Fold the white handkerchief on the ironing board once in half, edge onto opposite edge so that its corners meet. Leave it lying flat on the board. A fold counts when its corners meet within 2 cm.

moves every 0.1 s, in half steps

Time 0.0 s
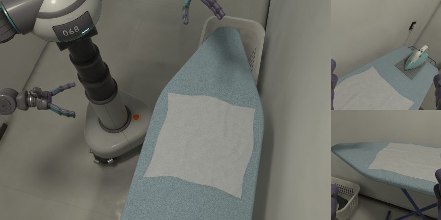C565 R428693349597521512514495401083t500450596i508549597m492549597e335662352 L519645379532526409411475461083t500550596i508451597m492451597e512660467

hold
R509500491501504502500t500504500i500496500m500496500 L507506497504498500500t500496500i500504500m500504500
R527500477500510504500t500507500i500493500m500493500 L520518491509496500500t500493500i500507500m500507500
R539500465501516506500t500510500i500490500m500490500 L531528486514494502500t500490500i500510500m500510500
R545502463501516506500t500510500i500490500m500490500 L535532485516492502500t500489500i500510500m500510500
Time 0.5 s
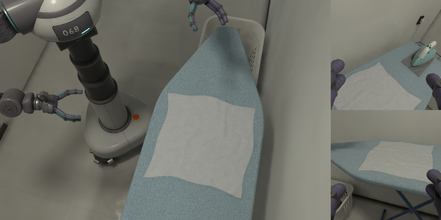C565 R434693344597524504506495400070t500459596i508540597m492540597e339663348 L524650377535534413413477457070t500541596i508460597m492460597e512659465

R545502463500516509500t500509500i500490500m500490500 L535532485516492502500t500491500i500511500m500511500
R547500459500520509500t500507500i500490500m500490500 L538534483519490503500t500493500i500511500m500511500
R561498444500528511500t500506500i500496500m500496500 L548544481525488502500t500495500i500505500m500505500
R575498432501534513500t500505500i500496500m500496500 L557552477529486502500t500495500i500504500m500504500
R579498427501536513500t500499500i500496499m500496499 L558554474532486503500t500494500i500504500m500504500
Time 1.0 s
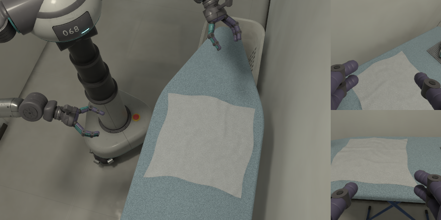C565 R448694331593533485486495401051t500468597i508531597m492531597e353674341 L536660372542550424418485445051t500532596i508470597m492470597e514653458

R578498430499536513500t500514499i500484498m500484498 L557554475532486503500t500494500i500509499m500509499
R576498435500536515500t500499500i500499500m500499500 L554552478532484503500t500503500i500501500m500501500
R573498439500534515500t500500499 L552548479532484503500t500501500i500499500m500499500
R569498443500534515500t500499499i500504500m500504500 L546544480529486502500t500498499i500501500m500501500
R561498451499532513500t500500499i500503500m500503500 L539538480527486501500t500497500i500499500m500499500
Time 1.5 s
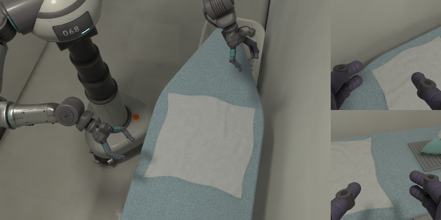C565 R468694313578546457455492411044t500471596i508527597m492527597e379675335 L550674366549571449427501432044t500529596i508474597m492474597e516647442

R545496464500526511500 L531528486521490502500t500498500
R529498476501518506500t500499500 L520518491514494502500
R515498489 L507508497507496501500
hold
hold
R498500501
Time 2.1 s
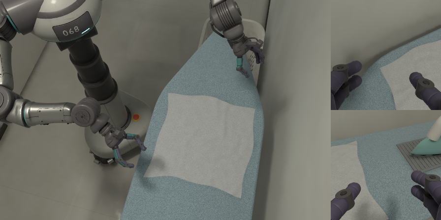C565 R475693307569550447444490418046t500471596i508528597m492528597e391673336 L555679364550577460431509428043t500527596i508473597m492473597e515645434

R498500501501500502500 L500500500
hold
R500504500e501510502 L500504500
R500514500e501522502 L500514500e500518500
R500528500e500532500 L500528500e500532500
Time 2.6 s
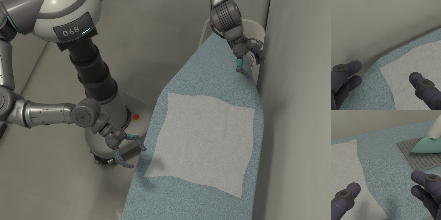C565 R475695307568550447444489418046t500471596i508528597m492528597e391675337 L555681364551577460431509428043t500527596i508473597m492473597e515647434

R501542502e500542500 L500540500e500542500
R500552500e500548500 L498550501e500546500
R498554501e498550501 L498554501e500548500
R498548501e498548501 L500548500e500548500
R500544500e500546500 L500544500e500546500
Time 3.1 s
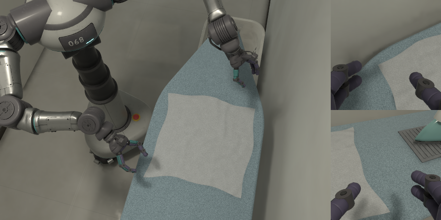C565 R475708307568550447444489418046t500471596i508528597m492528597e391688337 L555694364551577460431509428043t500527596i508473597m492473597e515659434

R500542500e500544500 L500544500e500544500
R500542500e500542500 L498542501e500544500
R500544500e500544500 L498544501e500544500
R500542500e500544500 L500542500e500544500
R498534501e500540500 L500534500e500540500
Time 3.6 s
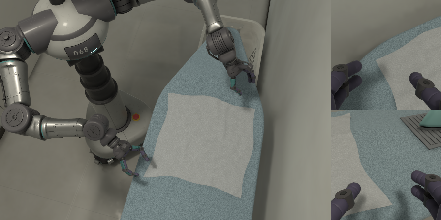C565 R475720307568550447444489418046t500471596i508528597m492528597e391700337 L555706364551577460431509428043t500527596i508473597m492473597e515671434

R498522501e499530498 L501522502e500532500
hold
hold
hold
hold
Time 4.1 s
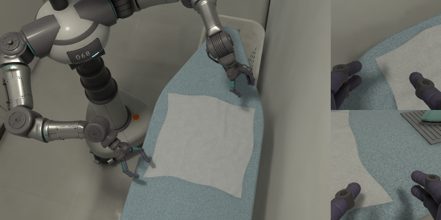C565 R475723307568550447444489418046t500471596i508528597m492528597e391704336 L555709364551577460431509428043t500527596i508473597m492473597e515675434

hold
R510520502
R517540503499502498500
R516550502
R509552500
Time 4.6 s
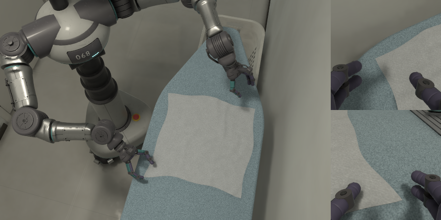C565 R478732307568550446443490418046t500471596i508528597m492528597e394707338 L555709364550577460431509428043t500527596i508473597m492473597e515676434

R503542501
R501528502
R500514500
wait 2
R500504500t500502500i500498500m500498500 L499500498
R501502502t500505500i500495500m500495500
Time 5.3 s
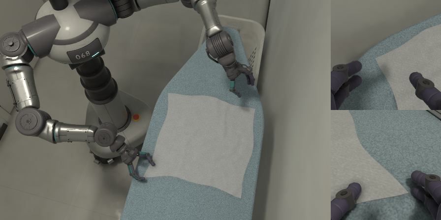C565 R479736308569549446443489418045t500472596i508528597m492529597e394710339 L555709364551577460431509428043t500527596i508473597m492473597e515675434

R502502504501500502500
R504502505499498503500t500505500i500495500m500495500 L500500500
R504502505497498503500t500505500i500495500
R504502505t500505500i500495500m500495500
R504502505497498503500i500495500m500495500
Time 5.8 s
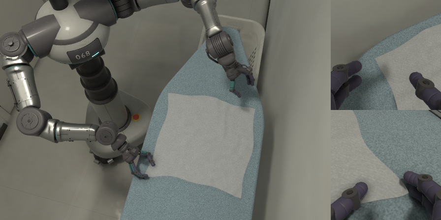C565 R479736309568550446444487418035t500478596i508521597m492526597e395710339 L555709364551577460431509428043t500527596i508473597m492473597e515675434

R504502505495496504500t500504500i500495500m500495500
R502502505495496504500t500504501i500495500m500495500
R502502505495496504500t500504501i500495500m500495500
R504502505494496505500t500504500i500495500m500495500
R504502505494496505500t500505500i500495500m500495500
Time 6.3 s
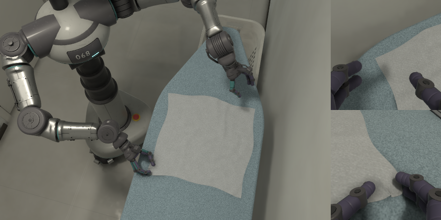C565 R481736310569549447448482417020t500485596i508513597m492520597e396710339 L555709364551577460431509428043t500527596i508473597m492473597e515675434

R503502503492494508500t500505500i500495500m500495500
R503502503489494509500i500495500m500495500
R502502505487492510500t500504501i500494500m500495500
R502502505486490513500t500504501i500494500m500495500
R504500505482488514500t500504501i500494500m500495500
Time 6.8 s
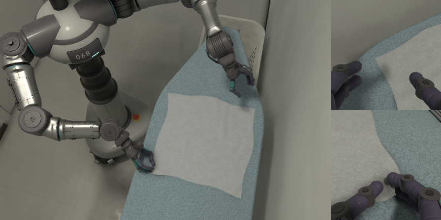C565 R482736312568550447456470416006t500493596i508506597m492513597e397708339 L555709364551577460431509428043t500527596i508473597m492473597e515675434

R503500503481486515500t500505500i500494500m500495500e504496500
Rt500505500i500494500m500494500
R501500502497498503500t500506500i500495500m500494500
Rm500494500
Rt500505499m500493499
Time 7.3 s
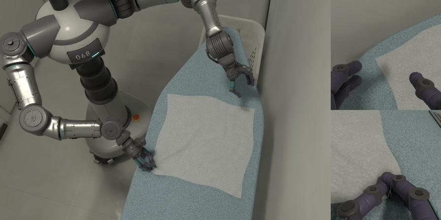C565 R482736312568550446464459416000t500498597i508502599m492508598e398707339 L555709364551577460431509428043t500527596i508473597m492473597e515676434

R500496500i500496498m500492499
R501488502m500491499
R502476505m500491498
R505466506t500509495i500491496m500492496
R509464509t500516491i500487493m500487493
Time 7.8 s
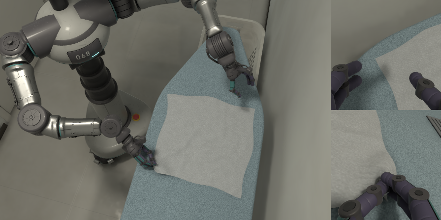C565 R483732313568550446464459416000t500497598i508501598m492505599e398705339 L555709364551577460431509428043t500527596i508473597m492473597e515676434

R509468511t500521487i500484490m500484490
R506480508
Rt500518488
Ri500491495
hold
R498498501500498500500i500493496
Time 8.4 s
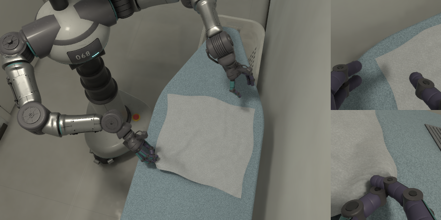C565 R484727315568550446464459416000t500502596i508492594m492506598e400702339 L555709364551577460431509428043t500527596i508473597m492473597e515676434

R494492507503492503500
R492484512508486508500
R489476525509478511500
R487470539513474514500
R489466560515470513500e486468493
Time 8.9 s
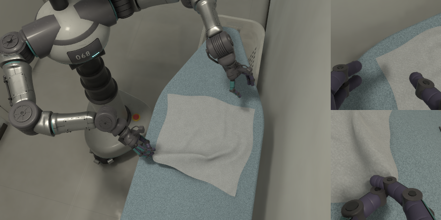C565 R483724319571557458477463410000t500502596i508492594m492506598e396696337 L555709364551577460431509428043t500527596i508473597m492473597e515676434

R493468578515470513500t500516489e494476496
R496480589515470515500
R496492594515470515500
R496508589515470513500
R497522582513472514500
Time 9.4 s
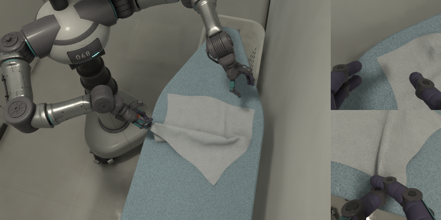C565 R481719344570571490511476403000t500502596i508492594m492506598e397691337 L555709364551577460431509428043t500527596i508473597m492473597e515676434

R496536574513474514500
R496542565511478510500
R497544552508484508500e513528505
R499544542504490505500e511530506
R499536533
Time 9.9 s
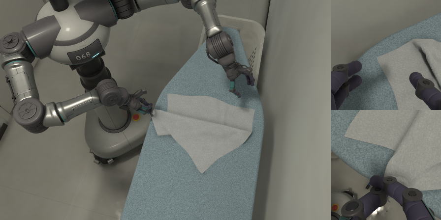C565 R480730360563577508529486405000t500502596i508492594m492506598e401697338 L555709364550577460431509428043t500527596i508473597m492473597e515676434

R498526525
R498516514
hold
hold
hold
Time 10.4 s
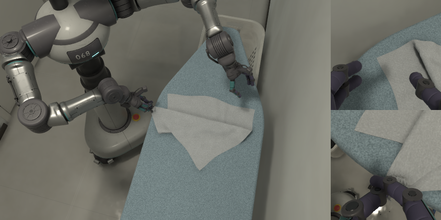C565 R480734364563577508530486406000t500502596i508492594m492506598e401698339 L555709364551577460431509428043t500527596i508473597m492473597e515675434

L486500484499502498500
L473502464
L457506443498504496500
L445508426496504495500
L437512418496506495500
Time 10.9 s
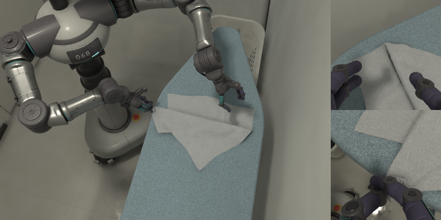C565 R480734364563577508530486406000t500502596i508492594m492506598e401698339 L546710353551575458429509430043t500527596i508473597m492473597e513674425

R500500500 L437516417496506495500
L437520418496504495500
L437522418496506495500
L440524419496506495500
L444528424496504495500
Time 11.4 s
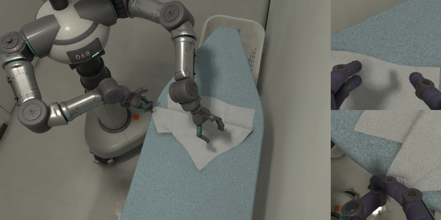C565 R480734364563577508530486406000t500502596i508492594m492506598e402698339 L528716328552570452426510434043t500527596i508473597m492473597e504676405

L446532428496504495500
L448532433496506495500
L459526448496504495500
L471520465
L486512482
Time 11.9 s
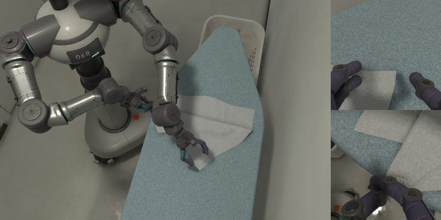C565 R480734364563577508530486406000t500502596i508492594m492506598e402698339 L517724314553567448424510436043t500527596i508473597m492473597e491684391

hold
L500498500
hold
L503502501
L513516499498504496500
L523532497498506495500
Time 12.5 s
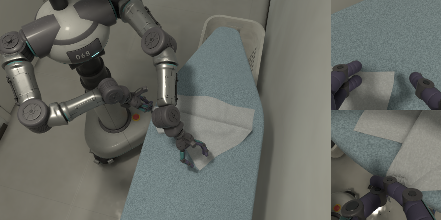C565 R480734364563577508530486406000t500502596i508492594m492506598e401698339 L518725313553566447424511436043t500527596i508473597m492473597e490686390

L521546497497504497500
L514550498
L506540499499502498500
L500528500
L500514500
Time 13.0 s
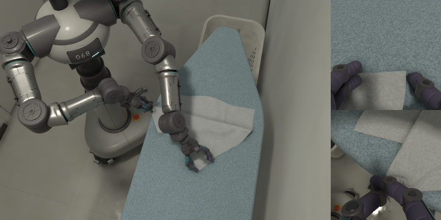C565 R480734364563577508530486406000t500502596i508492594m492506598e401698339 L522736313553564445422512438042t500527596i508473597m492473597e489694389

hold
Lt500501500
hold
Lt500498500i500502500m500502500
L501504502t500495500i500505500m500505500
L502502504
L504502505504502498500t500495500i500505500m500505500
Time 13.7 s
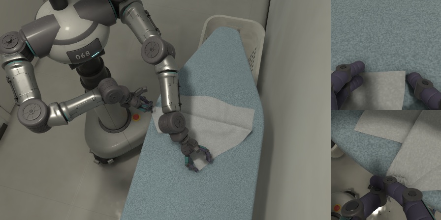C565 R480734364563577508530486406000t500502596i508492594m492506598e401698339 L522736313553564445422511438038t500525596i508477597m492475597e489694389

L505502506505502496500t500495500i500505500m500505500
L505502506505502496500t500495500i500505500m500505500
L505502506505504496500i500505500m500505500
L505502506505504496500t500495500i500505500m500505500
L507502506505504496500t500495500i500505500m500505500
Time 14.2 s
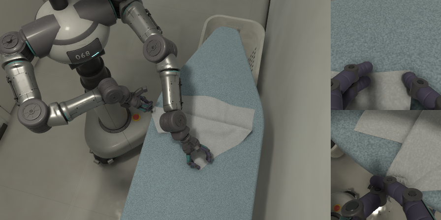C565 R480734364563577508530486406000t500502596i508492594m492506598e401698339 L523736314554564445421516441027t500521596i508483597m492482597e491693390

L507502506506506495500t500495500i500505500m500505500
L507504506506506495500t500495500i500505500m500505500
L505504506508508492500t500495500i500506500m500506500
L505504506509510491500t500495500i500506500m500506500
L507504506511512491500t500495500i500506500m500506500
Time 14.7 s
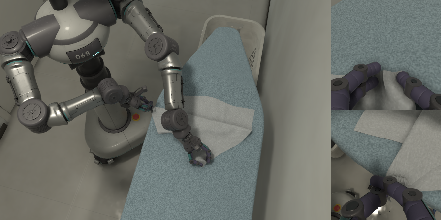C565 R480734364563577508530486406000t500502596i508492594m492506598e401698339 L524736315553564445418522447014t500515596i508490597m492489597e492692391

L507504506512512488500t500495500i500506500m500506500
L505504506514514487500t500496501i500506500m500506500
L505504506514514487500t500496501i500506500m500506500
L505504506t500495500i500506500m500506500
L502504505504502498500t500494500m500506500
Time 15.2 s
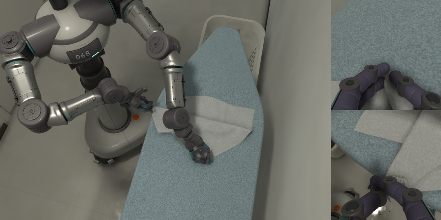C565 R480734364563577508530486406000t500502596i508492594m492506598e401698339 L525736316554564445416536460000t500509597i508498598m492497597e493691392

L502504504t500493499i500504499
L502504504m500505499
L502500504t500490495i500510495m500508496
L503492503t500484491i500514492m500513493
L504478505500500500500t500480488i500517490m500516491
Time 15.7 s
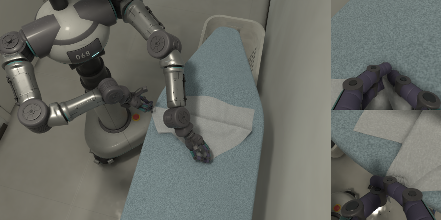C565 R480734364563577508530486406000t500502596i508492594m492506598e402698339 L525735317554564445416536460000t500507597i508500598m492499598e494691393

L505466506t500483490i500514492m500514492
L509464509t500489494i500509495m500510495
L509468511t500492496i500502499m500509496
L508480508
hold
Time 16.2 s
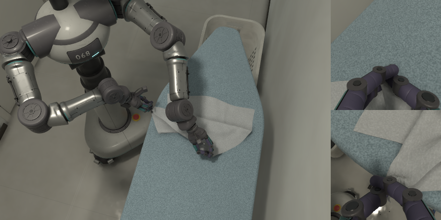C565 R480734364563577508530486406000t500502596i508492594m492506598e401698339 L527727319553564445416536460000t500504596i508505595m492499598e497685395

hold
hold
hold
R505498502 L506480504501494502500
R512498503 L515460509500488504500
R522496505 L530446519498484505500
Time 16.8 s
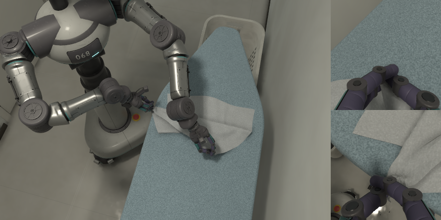C565 R481734364563577508530486405000t500502596i508492594m492506598e403698340 L529723319555565448417535457000t500504596i508505595m492499598e497683396

R529496507 L544440531499480507500
R535498509 L556446541499480507500
R537500510 L564460550501482506500
R536502508 L564478555501484506500
R534504507 L559492553498484505500
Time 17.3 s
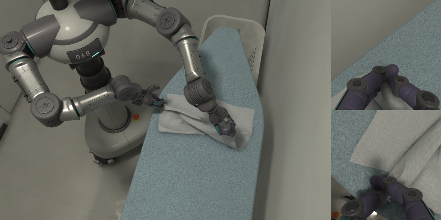C565 R490734366563577508530486406000t500502596i508492594m492506598e411698344 L544711331559568457424530443000t500504596i508505595m492499598e502678402

R525504506 L545504541498486505500
R515502504 L531508530500490504500
R507500501 L514506516
hold
L500500500
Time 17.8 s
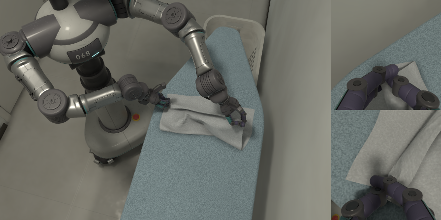C565 R494734367563577508530486406000t500502596i508492594m492506598e414698347 L551713338560570461427527437000t500504596i508505595m492499598e505678406

hold
hold
R499500498504504500500t500515489m500483491
R499500498509508500500t500507494i500501499m500490494
R500500496510510502500t500490500i500517503m500504498
R501500493510512502500t500479501i500526503m500513499
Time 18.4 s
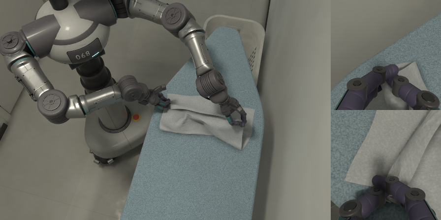C565 R494734366563577509526490404000t500501595i508494594m492506598e414699347 L551713338560570461427527437000t500504596i508505595m492499598e505679406

R500498491507512501500t500476501m500515499
R502498490507510501500i500519502m500512500
R502498490509510500500t500492500i500509500m500506500
R503498492509510500500t500498500m500502500
R500498491t500501500
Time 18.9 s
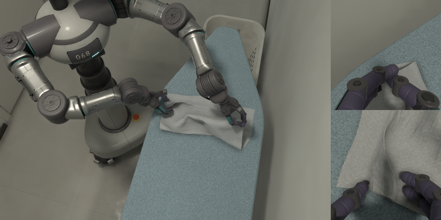C565 R495734363563577509515499401031t500478596i508519597m492520597e414699346 L551713338560570461427527437000t500504596i508505595m492499598e505679406

R501500493503502501500t500501500
hold
R500498500
hold
hold
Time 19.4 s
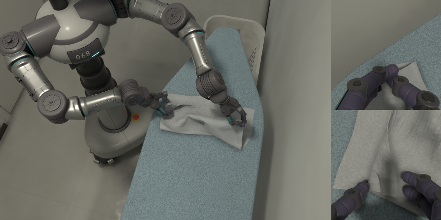C565 R495734362563577509514500401030t500479596i508520597m492520597e414699346 L551713338560570461427527437000t500504596i508505595m492499598e505679406

hold
R513500501t500497500i500504500m500503500
R527500501t500493500i500507500m500507500
R531500506t500490500i500510500m500510500
R529500511t500489500i500511500m500511500
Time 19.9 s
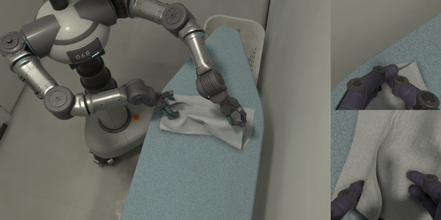C565 R500734363563577509514500401042t500473596i508526597m492526597e418699350 L551713338560570461427527437000t500504596i508505595m492499598e505679406

R520500526t500488500i500512500m500512500
R508500542t500488500i500512500m500512500 L501500502
R495500553t500488500i500512500m500512500e505506506 L508508508500498500500
R484500557t500489500i500512500m500511500e500502500 L514518516500496500500
R479500560t500492500m500509500e497498497 L521526521499494503500
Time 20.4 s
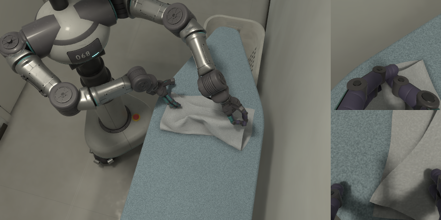C565 R500734376563577509514500401082t500453596i508547597m492546597e421700353 L553715340560570462428527436000t500504596i508505595m492499598e506680407

R475500562e500498500 L524530524499492503500
R478500563e508500508 L525534526499492503500
R480496559 L523538527500492504500
R482474539 L521540528500492504500
R482450514 L520540524501494502500
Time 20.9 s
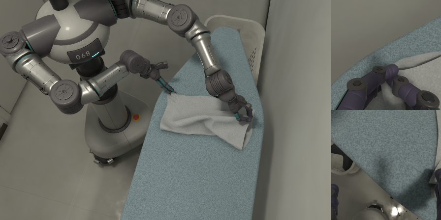C565 R495731389563577509514500401083t500450596i508549597m492550597e422698354 L560726347561572466432524430000t500504596i508505595m492499598e509684410

R480434494499500498500 L518538520500496500500
R477430477 L514538516
R475434459498498496500 L510532513
R473440444499496492500 L507524510
R474448433500496489500e451490463 L502514505
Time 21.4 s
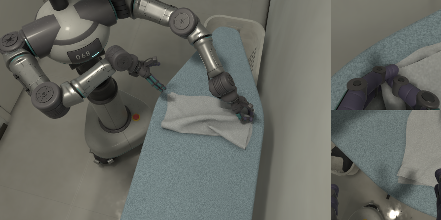C565 R489713379566574510516499401083t500450596i508549597m492550597e415689347 L563734351561572467433524430000t500504596i508505595m492499598e510688412

R477456423497496488500e447498465
R478468416497496488500e443508466
R479476418499496487500
R484486430500498489500
R488492448499498494500
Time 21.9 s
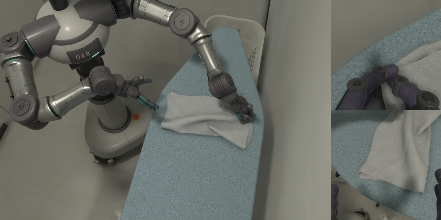C565 R483707359573567511518495402083t500450596i508549597m492550597e401690339 L563735351561572467433524430000t500504596i508505595m492499598e510689412

R494496472498500496500
hold
hold
hold
hold
L501498508
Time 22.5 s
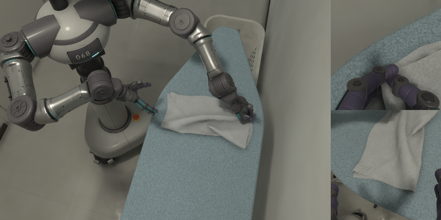C565 R483706356574567510518495402083t500450596i508549597m492550597e399691338 L563734351561572467433524430000t500504596i508505595m492499598e510689412

L505500515
L506500517
L505498515
L501498508
hold
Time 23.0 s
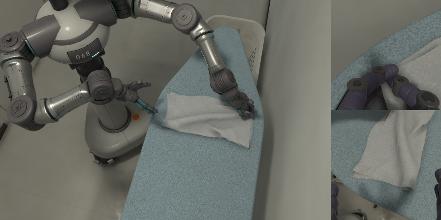C565 R483706356574567510518495402083t500450596i508549597m492550597e399691338 L564734354561572467433524430000t500504596i508505595m492499598e512687415

hold
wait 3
Lt500493497m500508496
L499498498t500499498i500495501m500501498
L498498496t500510500i500483502m500489499
L497498493t500516500i500476501m500482499
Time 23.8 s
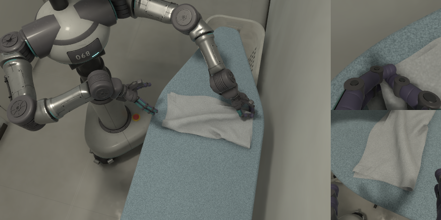C565 R483706356574567510518495402083t500450596i508549597m492550597e399691338 L564734354561572467433524430000t500505595i508501596m492497597e512687415

L497498493t500517501i500478501m500482499
L497498493t500510500m500488500
L496498491t500504500
L496498491m500498500
L499498492
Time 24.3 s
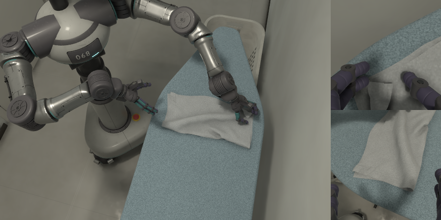C565 R483706356574567510518495402083t500450596i508549597m492550597e399691338 L563734351561572467433524430030t500521596i508480597m492480597e511688412

L499498492
L498500496
L500502500
hold
hold
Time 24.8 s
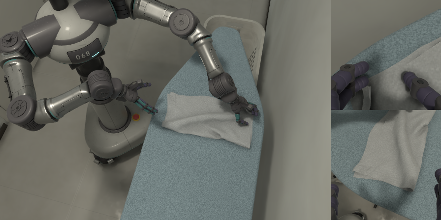C565 R483706356574567510518495402083t500450596i508549597m492550597e399691338 L563734350561572467433524430030t500521596i508480597m492480597e510689411

hold
hold
L506500513t500503500i500496500m500496500
L511500526t500507500i500493500m500493500
L517498538t500510500i500490500m500490500
L522498549t500511500i500489500m500489500
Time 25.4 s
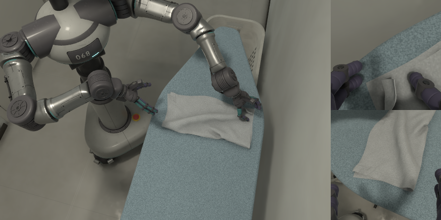C565 R483706356574567510518495402083t500450596i508549597m492550597e399691338 L566734357561572467433524430046t500529596i508472597m492472597e512688416

L526498554t500511500i500488500m500488500
L529500555t500512500i500488500m500488500
L529500555t500512500i500488500m500488500
L525496552t500510500i500489500m500489500
L516478541t500509499i500492500m500492500
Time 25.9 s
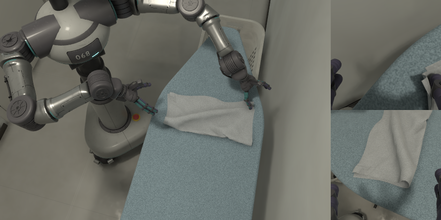C565 R483706356574567510518495402083t500450596i508549597m492550597e399691338 L573733371561572467433524429083t500548596i508453597m492453597e516686428

L503456527t500507499e506488537
L490438522501498502500t500502500
L480432524500496504500
L469432525495492509500t500498501
L461434522491486515500
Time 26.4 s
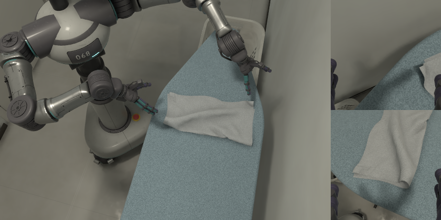C565 R483706356574567510518495402083t500450596i508549597m492550597e399691338 L569718377559574467435521427083t500551596i508451597m492451597e517681439

L457440517490484517500t500499500
L456450513491484519500
L463464510492486517500
L472476506494490511500
L486488502498494505500
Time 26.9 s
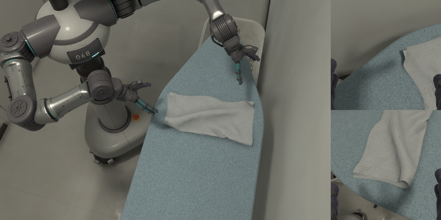C565 R483706356574567510518495402083t500450596i508549597m492550597e399691338 L559707380552579469443506418083t500550596i508451597m492451597e516677445

hold
hold
L498506486495504498500
L495514469489510496500
L491526449486514493500
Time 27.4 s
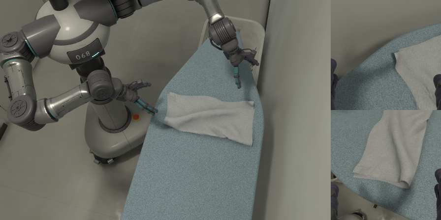C565 R483706357574567510518495402083t500450596i508549597m492550597e399691338 L558708377552578465441503419083t500550596i508451597m492451597e516677444

L489536435483518490500
L488542429483518490500
L488542429483516492500
L489542431486514493500
R501500502 L489542435489510494500
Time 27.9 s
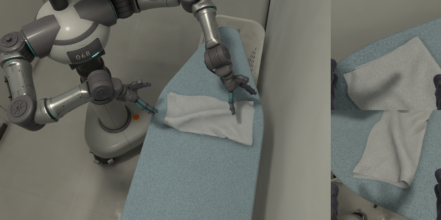C565 R483706356574567510518495402083t500450596i508549597m492550597e399691338 L555719358551567446430497429083t500550596i508451597m492451597e516680433

R516504512501502502500 L489540437492508497500
R533510525502504505500 L490538439495506498500
R547520536501508508500 L493536444
R554532542501510508500 L492532449
R549544542502510510500 L492530458
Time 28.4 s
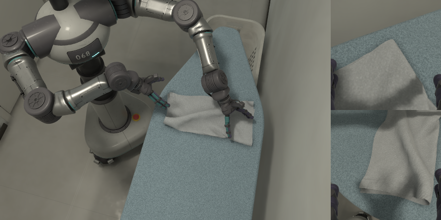C565 R494712365570571507513497401083t500450596i508549597m492550597e410690343 L552730341550564441427495432083t500550596i508451597m492451597e513686417

R541552534502510510500 L494528468
R529554522502510510500 L496524482
R517554514501510508500 L498518495
R508550508502508505500 L497510493
R503542501502506504500 L496504486
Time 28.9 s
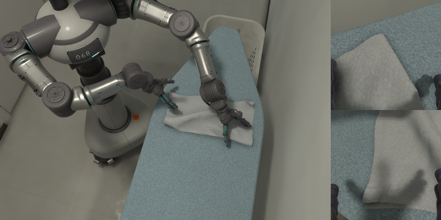C565 R500725369565576503505500400083t500450596i508549597m492550597e419695350 L552735337550564441427495432083t500550596i508451597m492450597e510690411

R498532486 L496500482
R494524472 L497500479
R488520464 L497500479
R487514462e481518487 L496498480m500503501
R487512460 L496500480
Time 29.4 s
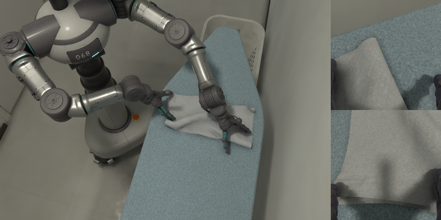C565 R497732361565576502504500400083t500450596i508549597m492550597e416699348 L551735331550564442427495432083t500550596i508451597m492450597e506693405

R487510460 L497498484m500503501
R487506460 L499482492
R487500462 L502466499500498500500
R488480473 L508468514501492502500m500499500
R487460482 L513478525504484505500
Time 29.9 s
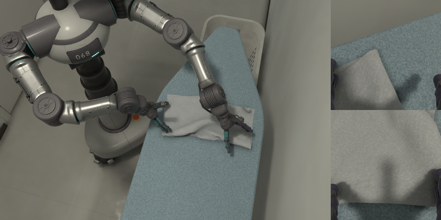C565 R494732352565576502503500400083t500450596i508549597m492550597e411699345 L551730330551565443428495430083t500550596i508451597m492452597e505691404

R483448486 L518488529505480506500
R476440486499498498500 L518494529505480506500
R466436489498496496500 L518494529505480506500
R460436489498494495500 L516496530507480506500
R455440492496492491500 L514498527504482505500
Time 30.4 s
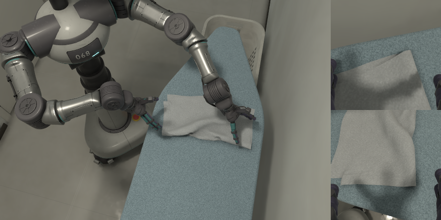C565 R487716348567575503506499400083t500450596i508549597m492550597e404691340 L556728338556570457443495418083t500550596i508451597m492450597e506688405

R453446497495492489500 L512498521503486503500
R459458501496492491500 L508498512
R469470503497494493500 L502498505501498502500
R483486501
hold
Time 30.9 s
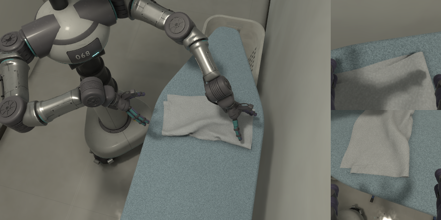C565 R478706348572569505512494401083t500450596i508549597m492550597e393688336 L558728341558572462448495414083t500550596i508451597m492450597e507687406

L500500500
hold
R502500504 Lt500498500i500502500m500502500
R509506516503502503500 L501500502501502497500t500494500i500505500m500506500
R519514529504504505500e530508508 L500500504505502496500t500491500i500508500m500508500
R531526545504506509500 L501502508506504495500t500490500i500509499m500510499
R539536557508508512500 L501504508506506495500t500490499i500510499m500510499
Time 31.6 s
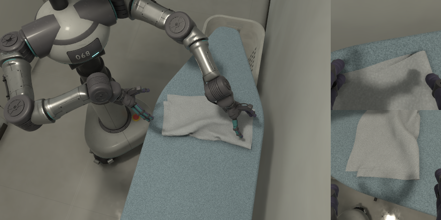C565 R482710354569572505509498400083t500450596i508549597m492550597e399689338 L558728342559572462447499415070t500541596i508460597m492460597e507687407

R539544559507508510500 L501504508506506495500t500492500i500510500m500510500
R536548556504506509500 L500506509509506496500t500494500i500504500m500504500
R534550551503504507500 L500508509509506496500i500501500m500501500
R532550547502504505500 L500508509506506495500t500501501i500504500m500504500
R528548542 L501510508506506495500t500505500i500501500m500501500
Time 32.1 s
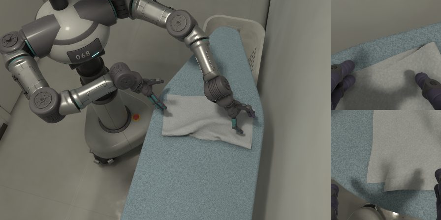C565 R491721367564577504504502400083t500450596i508549597m492550597e413693345 L558730344560572464443507418054t500533596i508467597m492467597e508687408

R523546538 L501510508506506495500t500501500i500502500m500502500
R519542529 L501510506506504495500t500497500
R513536520 L501510506505504496500t500491500i500506500m500506500
R505530511 L500512504t500498500i500501500m500501500
R502522504 L500512504502502499500t500499500i500501500m500501500
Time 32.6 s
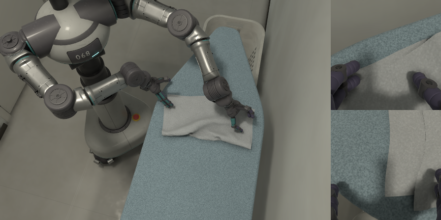C565 R496734375563577504503503400083t500450596i508549597m492550597e419698350 L559733346561571465439513422047t500530597i508472597m492472597e509688409

R503512507 L499512503i500498500m500498500
R506502513 L498510501
R507500516m500498500 L500506500
R508500518
R507500516m500497501 L500500500502500499500t500500499
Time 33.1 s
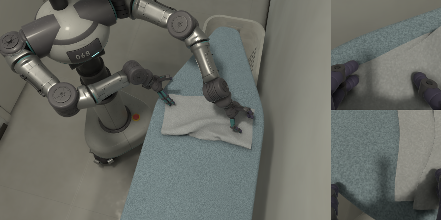C565 R498735379563577504503502400083t500450596i508549597m492551596e421699352 L558735346561571465439514422049t500531597i508470597m492470597e509689409

R508500518m500497501
R508498518
R507498516
R506500508m500497501
R502500504m500500501
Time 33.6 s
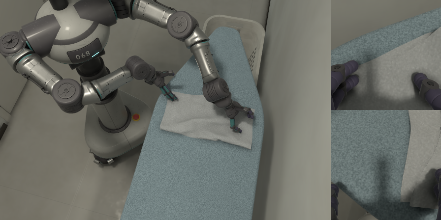C565 R500735382563577504503502400083t500450596i508549597m492549597e423699355 L559735346561571466439515422049t500531596i508470597m492470597e509689409

hold
hold
R502500505m500499500 L501500502498498501500t500502501i500498500m500498500
R502500510e505508506 L502500504496498502500t500506501i500495500m500494500
R503500512 L502500505496496502500t500510500i500491500m500491500
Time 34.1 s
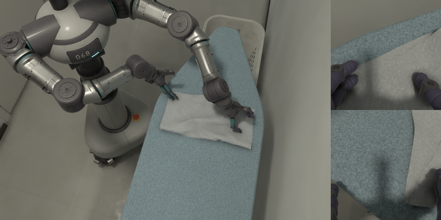C565 R500735384563577504503502400083t500450596i508549597m492550597e424699356 L559735347561571465439513422053t500532596i508468597m492468597e509689410

R503498512 L501502506495494502500t500515499i500489500m500489500
R501494506 L501502506495494502500t500518497i500489500m500489500
R500484500 L502502505496494502500t500514497i500492500
R495466494 L502500505498496501500
R487448486 L502500505498498501500t500502499
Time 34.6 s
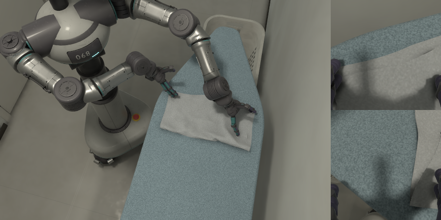C565 R500731385563577504503503400083t500450596i508549597m492549597e424697356 L559736348561571465443509418083t500552594i508454597m492454597e510688411

R477438473 L502500505498498501500t500499501m500499500
R470436463 L502500505499498503500t500496502
R464440453500496496500 L503500507499498503500t500496502
R458444446497494493500 L503500507t500496502
R454450442496492491500e441490456 Lt500496501
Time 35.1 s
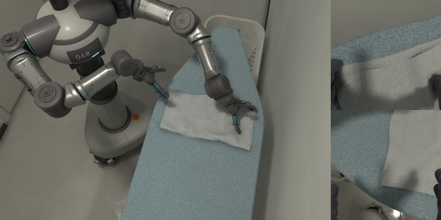C565 R492715374565576505506502400083t500450596i508549597m492549597e415689346 L560736350561571465444507417083t500549595i508454597m492453597e511688412

R453458438496492491500e436498459 L501500502t500496501
R449468435495490489500 L501494502
R449474435494490487500 L499482503
R458484446495492489500 L500464509t500499500
R469492461495494494500 L499446518t500501500
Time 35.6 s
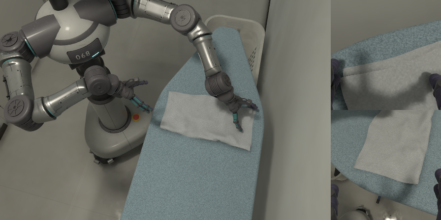C565 R479707357572569507514496401083t500450596i508549597m492549597e397689337 L560732351561571465444507417080t500545596i508454597m492453597e511686414

R483496481497496497500 L497436532
L495430544501500502500
L496432554502500505500
L495436563504500509500
L494442570505502511500e508484573
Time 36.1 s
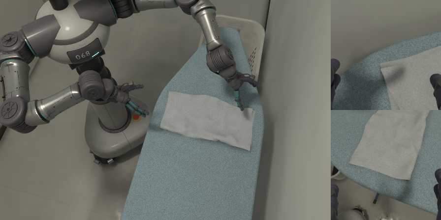C565 R477706355573568508515494401083t500450596i508549597m492549597e394690336 L559714363558574467444507417082t500547596i508454597m492453597e514676429

L493452573506502513500e508498571
L494466560505502511500e503500556
L495478544503502507500
L497490523502500505500
hold
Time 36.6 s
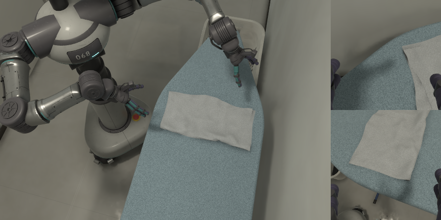C565 R477706355573568508515494401083t500450596i508549597m492549597e394690336 L558706377551580468442505418082t500547596i508454597m492453597e515675442

hold
hold
R500500500
hold
hold
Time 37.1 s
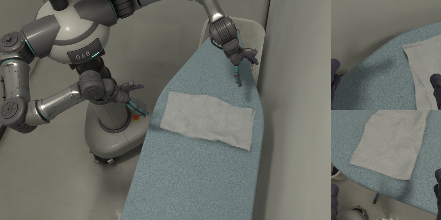C565 R477706355573568508515494401083t500450596i508549597m492549597e394690336 L558706377551580469443505418082t500547596i508454597m492453597e515675442

hold
hold
hold
hold
hold
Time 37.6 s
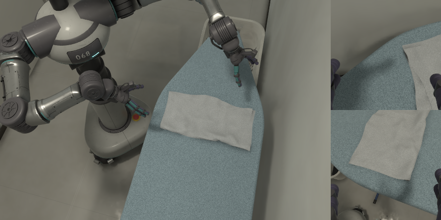C565 R477706355573568508515494401083t500450596i508549597m492549597e394690336 L558706377551580469443505418082t500547596i508454597m492453597e515675442

done
